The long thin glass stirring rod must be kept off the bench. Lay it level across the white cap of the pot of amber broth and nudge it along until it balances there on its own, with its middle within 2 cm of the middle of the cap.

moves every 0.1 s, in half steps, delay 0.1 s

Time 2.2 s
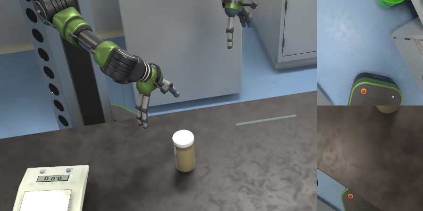C542 R476769547517599500429512430126t500425646i512574647m488574647e401704603 L547769637512599489450496413126t500575645i512426647m488426647e474706701

R498498501 L498498501
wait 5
R499498503
hold
hold
R497498505 Lt500499500i500501500m500501500
R493496517499500496500 L501500491496498499500t500491500i500509500m500509500
R488494534497500492500 L506500479492494496500t500488500i500512500m500512500
R477492563497500486500 L511502458485490492500t500489500i500511500m500511500
R469490590496500482500 L515502442480486490500t500489500i500511500m500511500
R458490615496500476500 L520504426473482488500t500489500i500511500m500511500
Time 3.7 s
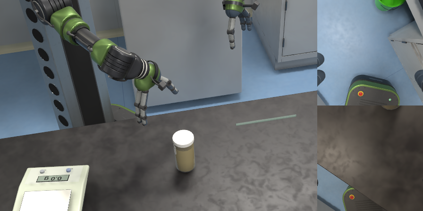C542 R475769552520598499430514430126t500425646i512574647m488574647e397706607 L548770634513598486452494412109t500564646i512438647m488438647e474705701

R455490629496500474500 L522504415468478487500t500489500i500511500m500511500
R453492636496502470500 L524504408466476486500t500489500i500511500m500511500
R453494638496502470500 L525506403466476486500t500489497i500511496m500511496
R453498638496502470500 L526506401466476486500t500489492i500511491m500511491
R453502638494500470500 L526506401466476486500t500488486i500513485m500513485
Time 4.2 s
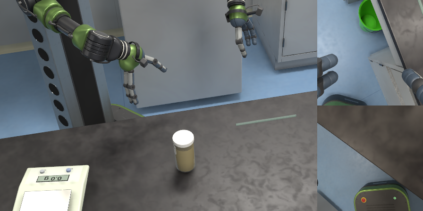C542 R466767577538592496433524430126t500425646i512574647m488574647e377710633 L553771616525592469464479409075t500547645i512455646m488455646e476704697

R451506639494500470500 L525506403466476486500t500488487i500512488m500512488
R453508636494500470500 L523506406466476486500t500489491i500511492m500511492
R455510629497500472500 L522506415468478485500t500489496i500510497m500510497
R458510615496500476500 L521504423473480488500t500491499i500512499m500512499
R467512589498500482500 L516504440480484490500t500496500i500501500m500501500
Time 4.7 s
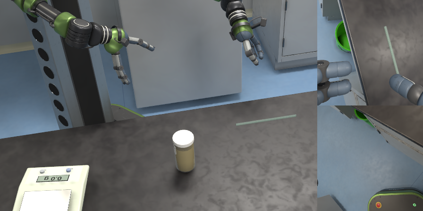C542 R458768606556582492439535429126t500425646i512574647m488574647e354703653 L559772595540579453476460412037t500528630i512474631m488474631e481700688

R477508563497500486500 L511502458485488492500t500495498i500503499m500503499
R487506536 L505502477t500497500i500503500m500503500
Lt500495500i500505500m500505500
Lt500496501i500504501m500504501
Lt500494497i500504498m500504498
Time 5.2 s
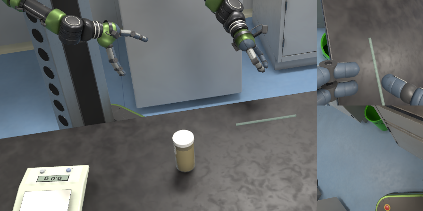C542 R453769618564577491442539429126t500425646i512574647m488574647e341698654 L561773586547572449481452414021t500520629i512482630m488482630e485696680

Lt500499500i500501500m500501500
hold
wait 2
R499498503 L498496501
hold
L497496503
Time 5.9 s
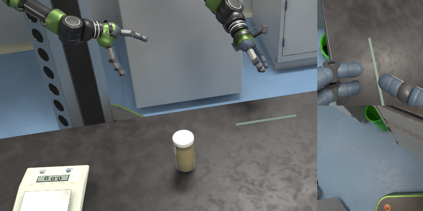C542 R453769619564577491442539429126t500425646i512574647m488574647e341698654 L561773586547572449481452415017t500518629i512483630m488483630e485696681

R499498503
hold
hold
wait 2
R498502501
R498504501 L498496501e497508503
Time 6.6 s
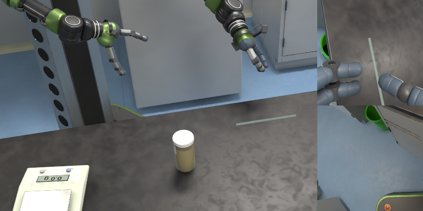C542 R453769619564577491442539429126t500425646i512574647m488574647e341698654 L561773586547572449481452415017t500518629i512483630m488483630e485696681

R498508501 Le495514504
R499510503 Le492520507
R499512503 Le492522507
R499516503e500518500 Le491526509
R500520500e502522499 Le491530509
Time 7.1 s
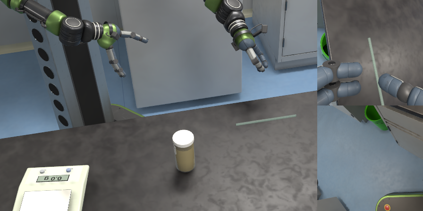C542 R453772619564577491442539429126t500425646i512574647m488574647e341700654 L561772586547572449481452415017t500518629i512483630m488483630e483700682

R500524500e502526499 Le489534510
R500526500e502528499 Le487536513
R499528503e500530500 Le487540513
R499532503e500534500 Le487542513
R499534503e500536500 Le487544513
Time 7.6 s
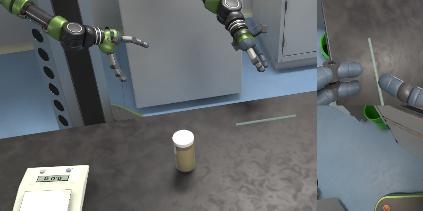C542 R453777619564577491442539429126t500425646i512574647m488574647e341705654 L561772586547572449481452415017t500518629i512483630m488483630e481706684

R498538501e501538502 Le487548513
R498540501e501542502 Le489550512
R498542501e501544502 Le489552510
R498544501e500546500 Le489552510
R499546503e500548500 Le491554509
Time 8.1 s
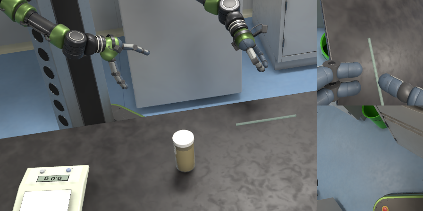C542 R453786619564577491442539429126t500425646i512574647m488574647e341715654 L561772586547572449481452415017t500518629i512483630m488483630e478718687

R499548503e500550500 Le492556509
R499550503e500552500 Le492556507
R498552501e502554499 Le494556506
R500554500e502554499 Le496556506
R500556500e502554499 Le495556504
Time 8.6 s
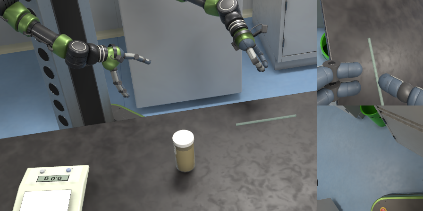C542 R453796619564577491442539429126t500425646i512574647m488574647e341723654 L561772586547572449481452415017t500518629i512483630m488483630e477727689

R500556500e502554499 Le497556503
R499558503e502554499 Le499554503
R499558503e502554499 Le500554500
R499560503e502556499 Le500554500
R498558501e502556499 Le502554499
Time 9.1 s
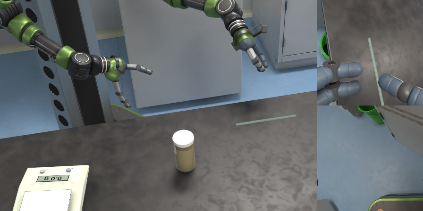C542 R453808619564577491442539429126t500425646i512574647m488574647e342735654 L561772586547572449481452415017t500518629i512483630m488483630e476739690

R498554501e502556499 Le501554497
R498554501e500554500 Le503552497
R498554501e500554500 Le505552496
R499554503e502554499 Le505552496
R500552500e500554500 L499498503e506550494
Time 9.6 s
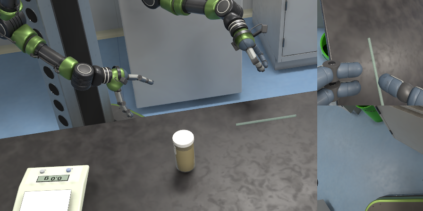C542 R453820619564577491442539429126t500425646i512574647m488574647e342746654 L561772586547572449481452415017t500518629i512483630m488483630e476750689

R501552502e500554500 Le506550494
R500552500e500554500 Le508550493
R499554503e500554500 Le508550491
R498554501e500554500 Le509548491
R498552501e500554500 Le511546490
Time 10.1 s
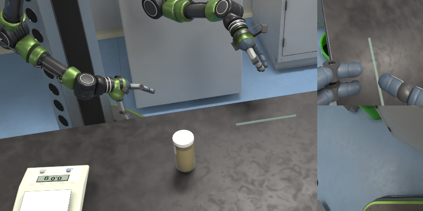C542 R453831619564577491442539429126t500425646i512574647m488574647e342757654 L561772586547572449481452415017t500518629i512483630m488483630e478761688

R498552501e500554500 Le511546490
R498552501e500554500 Le511546488
R499554503e500554500 Le513546487
R501552502e500554500 Le513546487
R501552502e500554500 Le515544487
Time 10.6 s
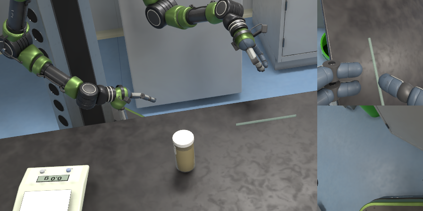C542 R453842619564577491442539429126t500425646i512574647m488574647e342769654 L561772586547572449481451415017t500518629i512483630m488483630e480770686

R500548500e500554500 Le515544487
R498548501e499554503 Le515544487
R498546501e499554503 Le516544484
R498544501e499552503 Le516540484
R500540500e498546501 Le515536487
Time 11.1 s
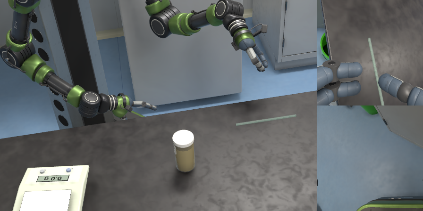C542 R453853619564577491442539429126t500425646i512574647m488574647e341780654 L561772586547572449481451415017t500518629i512483630m488483630e483780683

R500538500e500540500 L498500501e513530487
R500536500e500536500 Le511526490
R498534501e500534500 Le511524490
R499530503e500532500 Le509522491
R499526503e500528500 Le509520491
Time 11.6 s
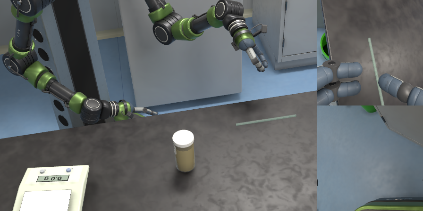C542 R453861619564577491442539429126t500425646i512574647m488574647e341790654 L561772586547572449481451415017t500518629i512483630m488483630e486787680

R501524502e500526500 Le508518493
R500522500e502522499 L499500503
R500518500e502520499
R498516501e502516499
R498512501e500512500
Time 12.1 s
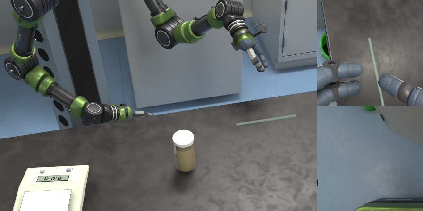C542 R453865619564577491442539429126t500425646i512574647m488574647e341794654 L561772586547572449481451415017t500518629i512483630m488483630e487790679

R498508501e500508500
hold
R500502500
hold
hold
L499506490501500502500
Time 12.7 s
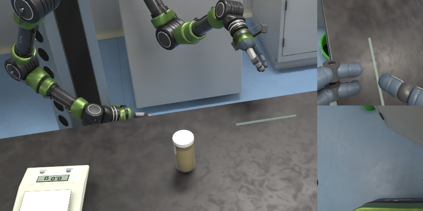C542 R453866619564577491442539429126t500425646i512574647m488574647e341795654 L561772586547572449481451415017t500518629i512483630m488483630e488791678

L499516477503498503500
L497524461510496511500
L496532451515496518500
L497532446522494527500
L497532446525492532500
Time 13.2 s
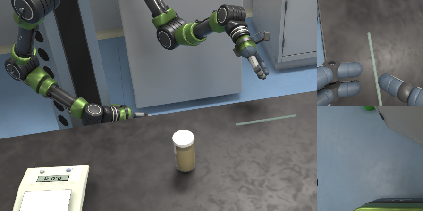C542 R453867619564577491442539429126t500425646i512574647m488574647e341795654 L561778579542579455487456411017t500518629i512483630m488483630e490787672

R499500503 L498530450528492533500
L499530454528492533500
L499530458528492535500
L499532460528490535500
L499536460528490535500
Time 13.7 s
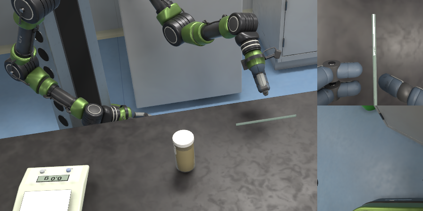C542 R453867619564577491442539429126t500425646i512574647m488574647e341795654 L561784570524593473500472404017t500518629i512483630m488483630e495776662

L500544462528492533500
L499552466525492530500
L499560473522494527500
L498562482515496518500
L499556490
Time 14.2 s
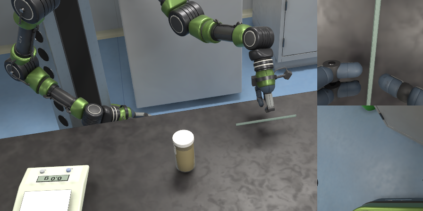C542 R453867619564577491442539429126t500425646i512574647m488574647e341795654 L560795563503600492510492401017t500518629i512483630m488483630e502757651

L499546496
L500536500500500500500
L498528501
L499524503
hold
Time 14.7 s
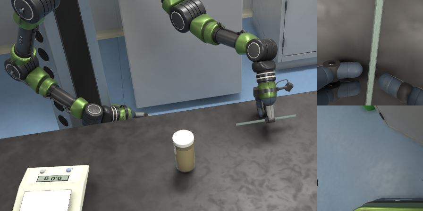C542 R453867619564577491442539429126t500425646i512574647m488574647e341795654 L560804561500600495511495401017t500518629i512483630m488483630e503753649

hold
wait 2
L498504501
L498508501
hold
L499508503
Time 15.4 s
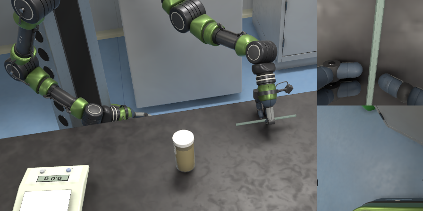C542 R453867619564577491442539429126t500425646i512574647m488574647e341795654 L560806561501600495511495401017t500518629i512483630m488483630e503753649

hold
hold
L498500501
L499494498t500500501i500501501m500501501
L499492496
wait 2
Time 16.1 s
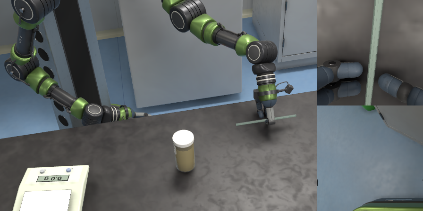C542 R453867619564577491442539429126t500425646i512574647m488574647e341795654 L561805561501600495511495401017t500518630i512484631m488484631e504752648

hold
Li500499500m500499500
hold
Lt500494500i500505500m500505500
hold
Lt500494500i500505500m500505500
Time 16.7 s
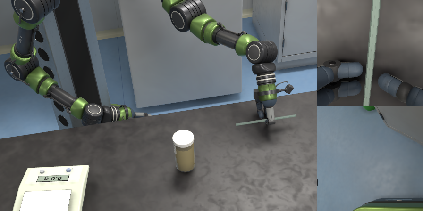C542 R453867619564577491442539429126t500425646i512574647m488574647e341795654 L560805561501600495511495401015t500516630i512484631m488484631e504752648

Lt500494500i500506500m500505500
Lt500494500i500505500m500505500
Lt500495500i500506500m500505500
Lt500499499i500501499m500501499
Lt500496496i500503497m500503497
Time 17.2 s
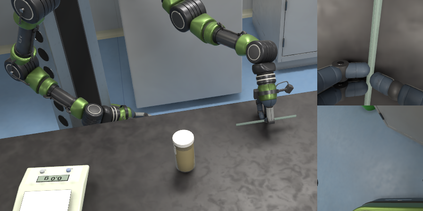C542 R453867619564577491442539429126t500425646i512574647m488574647e341795654 L560805561501600495511495401000t500508631i512491632m488491632e504752648

L499498503i500503497
Lt500495498i500505498m500504498
hold
L499494503t500495498i500505498m500505498
L499492503i500506497
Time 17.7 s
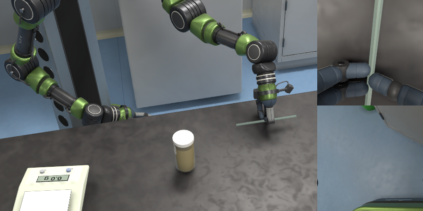C542 R453867619564577491442539429126t500425646i512574647m488574647e341795654 L560805561501600495511495401000t500507630i512492631m488492631e504752648

L499488503
L499482503t500493496i500506496m500505498
L499476503i500504498
L499470503t500495497m500503498
L499468503i500504498m500504498
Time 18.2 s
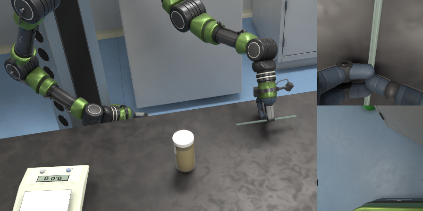C542 R453867619564577491442539429126t500425646i512574647m488574647e341795654 L560802561501600495511495401000t500504628i512496629m488495629e504752648

L498472501t500495497
L498480501t500495496i500505498m500505498
L498488501t500494496
L499492503t500498499i500502500m500502500
Lt500501501i500500501m500499501
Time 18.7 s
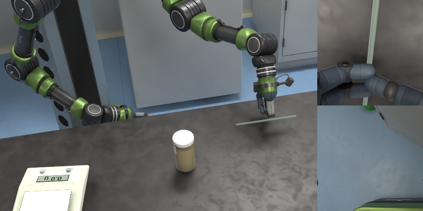C542 R453867619564577491442539429126t500425646i512574647m488574647e341795654 L560797561501600495511495401000t500503627i512496629m488496629e504751648

hold
hold
Lm500501500
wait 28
Lt500501500i500499500m500499500
Lt500506500i500495500m500495500
Lt500511501i500490500m500490500
Lt500511501i500489500m500489500
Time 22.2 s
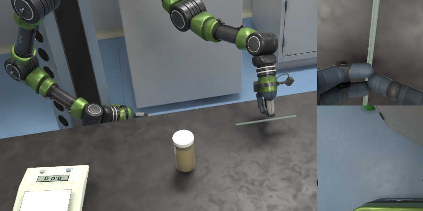C542 R453867619564577491442539429126t500425646i512574647m488574647e341795654 L560797561501600495511495401000t500508629i512493630m488493630e504751648

hold
Lt500504500
hold
hold
L499504503
L496516501
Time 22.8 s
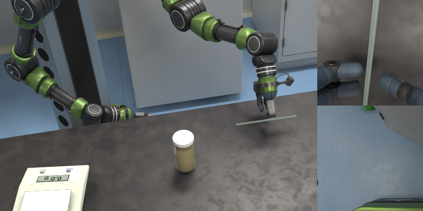C542 R453867619564577491442539429126t500425646i512574647m488574647e341795654 L560797561501600495511495401017t500518630i512483631m488483630e504751648

L496528501
L496534501
L498532501
L499526503
L499518503
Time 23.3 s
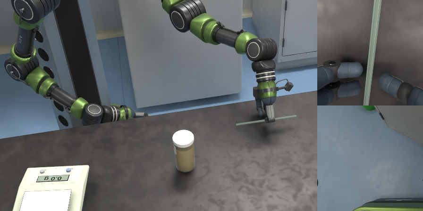C542 R453867619564577491442539429126t500425646i512574647m488574647e341795654 L560803561500600495511495401017t500518630i512483631m488483630e503752648

L499510503
hold
hold
hold
Lt500496500i500504500m500504500
Lt500495500i500505500m500505500
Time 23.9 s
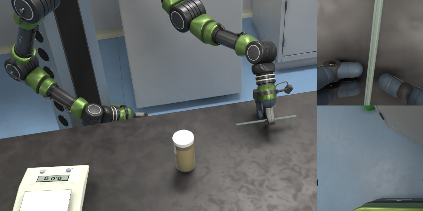C542 R453867619564577491442539429126t500425646i512574647m488574647e341795654 L560805561501600495511495401017t500518630i512483631m488483630e503752648

Lt500495500i500505500
Lt500495500i500505500m500505500
Lt500495500i500505500m500505500
Lt500495500i500505500m500505500
Lt500495500i500505500m500505500
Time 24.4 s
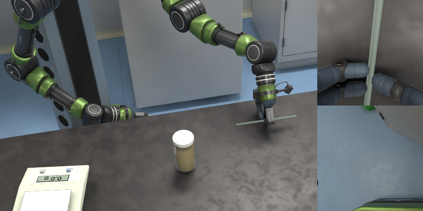C542 R453867619564577491442539429126t500425646i512574647m488574647e341795654 L560805561501600495511495401002t500510630i512491631m488491631e503752648

Lt500499499i500501499m500501500
Lt500496497i500503498m500502498
hold
Lt500496498i500504498m500504498
hold
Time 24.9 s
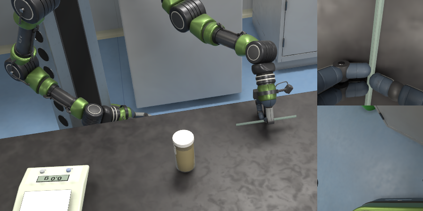C542 R453867619564577491442539429126t500425646i512574647m488574647e341795654 L560805561501600495511495401000t500508629i512492631m488492631e503752648

hold
Lt500496498i500505498
L499498503
Lt500495497i500506497m500505497
L499496503
hold
L498494501t500493496i500507496m500506496
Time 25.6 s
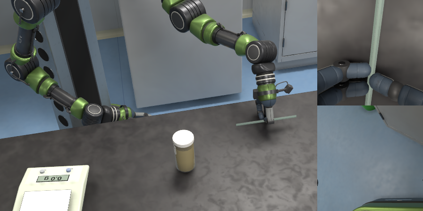C542 R453867619564577491442539429126t500425646i512574647m488574647e341795654 L560805561501600495511495401000t500508629i512492631m488492631e503752648

L498490501
L499484503
L499476503t500492495i500508495m500508495
L499472503
L499470503
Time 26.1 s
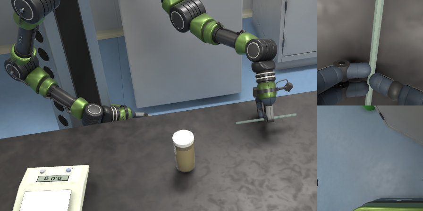C542 R453867619564577491442539429126t500425646i512574647m488574647e341795654 L560802561501600495511495401000t500508629i512492631m488492631e503752648

L499470503t500490494i500509494
L499474503i500510494m500509494
L499482503
hold
Lt500489493i500511493m500510494
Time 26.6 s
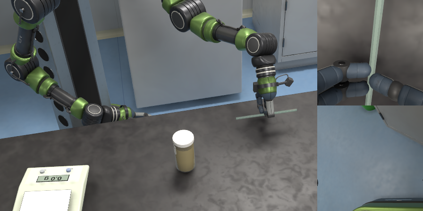C542 R453867619564577491442539429126t500425646i512574647m488574647e341795654 L560797561501600495511495401000t500508629i512492631m488492631e504751648

L500496500
Lt500488492i500512492m500511493
hold
L499498503t500487491m500512492
L497492503
L497480503t500486491i500513491m500513492
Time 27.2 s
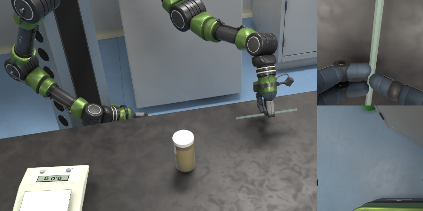C542 R453867619564577491442539429126t500425646i512574647m488574647e341795654 L560797561501600495511495401000t500508629i512492631m488492631e504751648

L493460498
L485440492
L470422485500502500500
L451412474500504500500
L433412463497506499500
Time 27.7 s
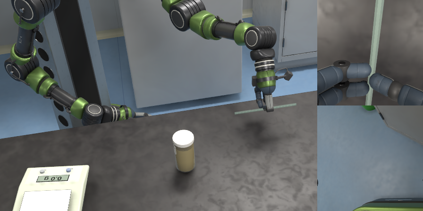C542 R453867619564577491442539429126t500425646i512574647m488574647e341795654 L557787559501600494510494401000t500508629i512492631m488492631e502749646

L419418453494510500500
L408428446492512501500
L403440444490516501500
L398450441490516501500
L396460440487518500500
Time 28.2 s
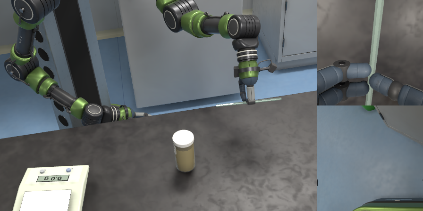C542 R453867619564577491442539429126t500425646i512574647m488574647e341795654 L542773549500600491503491401000t500508629i512492631m488492631e497747641

L393468439487518500500
L391476439487518500500
L391482437488518502500
L390488436490516501500
L392496437492512501500
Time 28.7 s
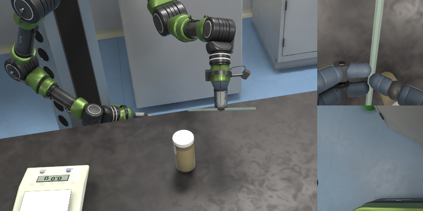C542 R453867619564577491442539429126t500425646i512574647m488574647e341795654 L520767536499598482491482402000t500508629i512492631m488492631e487746636

L393502439494508502500
L401508444496506501500
L414514451
L432516461
L451512472498500501500
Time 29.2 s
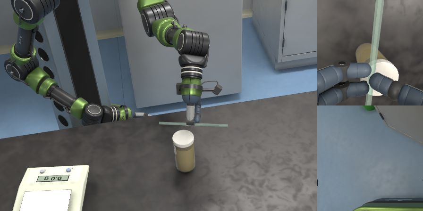C542 R453867619564577491442540429126t500425646i512574647m488574647e341795654 L497768522496598479484479404000t500508629i512492631m488492631e476741629

L470508485
L485504494
hold
hold
hold
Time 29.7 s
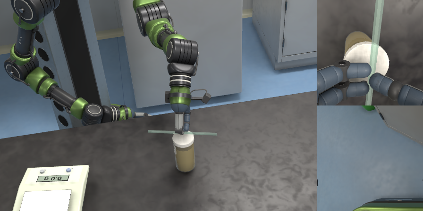C542 R453867619564577491442540429126t500425646i512574647m488574647e341795654 L492770519496598479484478404000t500508629i512492631m488492631e474741628

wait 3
Li500514490m500513491
L501496504
hold
hold
L504504505
L504510505
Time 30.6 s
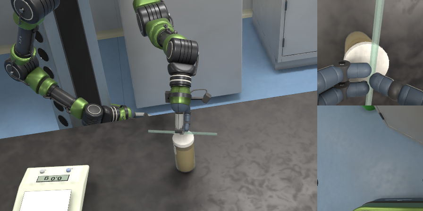C542 R453867619564577491442540429126t500425646i512574647m488574647e341795654 L492770519496598478484478404000t500508629i512493631m488492631e474741628

L506514504497498499500
L504514505
L503514503
L501510504500500500500t500489493i500511493m500510493
Lt500496498i500504498m500504498
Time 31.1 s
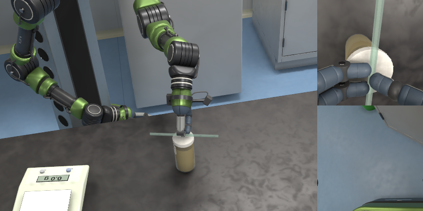C542 R453867619564577491442540429126t500425646i512574647m488574647e341795654 L493773519497597477485477404000t500508629i512493631m488492631e474743629

Lt500501500i500499500m500499500
Lt500502500i500498500m500498500
Lt500504500i500496500m500496500
Lt500505500i500495500m500495500
Lt500508500i500492500m500493500
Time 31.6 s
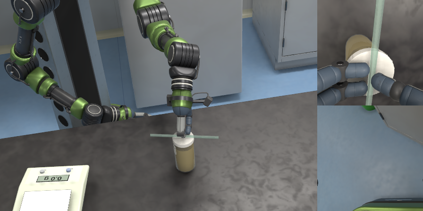C542 R453867619564577491442540429126t500425646i512574647m488574647e341795654 L493773519497597478485477404004t500511629i512490631m488490631e474743629

hold
hold
Li500499500
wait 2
L499490503
L499480503t500504500i500496500m500496500
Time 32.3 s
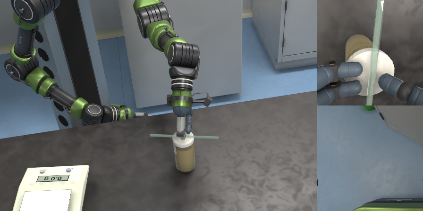C542 R453867619564577491442540429126t500425646i512574647m488574647e341795654 L493773519497597478485478404017t500518629i512483631m488484631e474743629

L499460504t500512500i500488500m500487500
L498444507497500499500t500514500i500486500m500486500
L496426518491498497500t500510500
L492416532481498494500
L487422551469496489500
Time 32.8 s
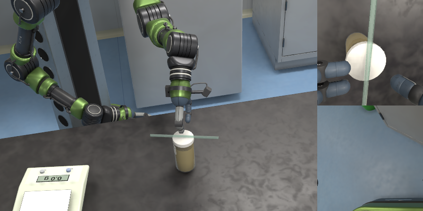C542 R453867619564577491442540429126t500425646i512574647m488574647e341795654 L493764520498597475485475404044t500531630i512470631m488470631e474742629

L486432566462496487500
L482450578460496486500
L482462584461496485500
L480472585468496487500
L482478580473496490500
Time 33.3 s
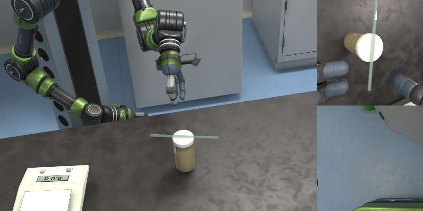C542 R453867619564577491442540429126t500425646i512574647m488574647e341795654 L490751533508587451484452414046t500532630i512469631m488469631e471764639

L485484564
L490490546491500497500
L494494525497500499500
L496498514
hold
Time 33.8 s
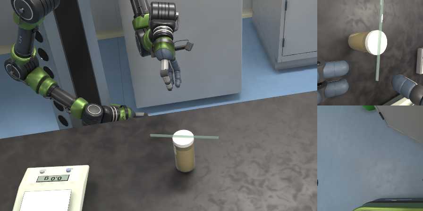C542 R453867619564577491442540429126t500425646i512574647m488574647e341795654 L488748544512581442483444419046t500532630i512469631m488469631e468776647

hold
hold
hold
hold
hold
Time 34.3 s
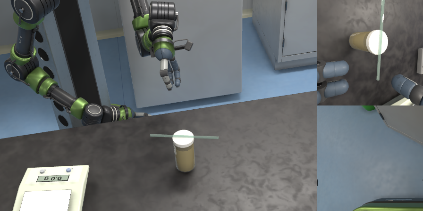C542 R453867619564577491442540429126t500425646i512574647m488574647e341795654 L487749544512581443483445418046t500532630i512469631m488469631e468776647

hold
hold
hold
hold
hold
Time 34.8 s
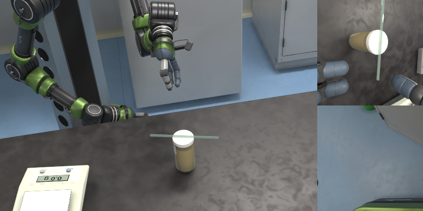C542 R453867619564577491442540429126t500425646i512574647m488574647e341795654 L487749544512581443483445418046t500532630i512469631m488469631e468776647

done
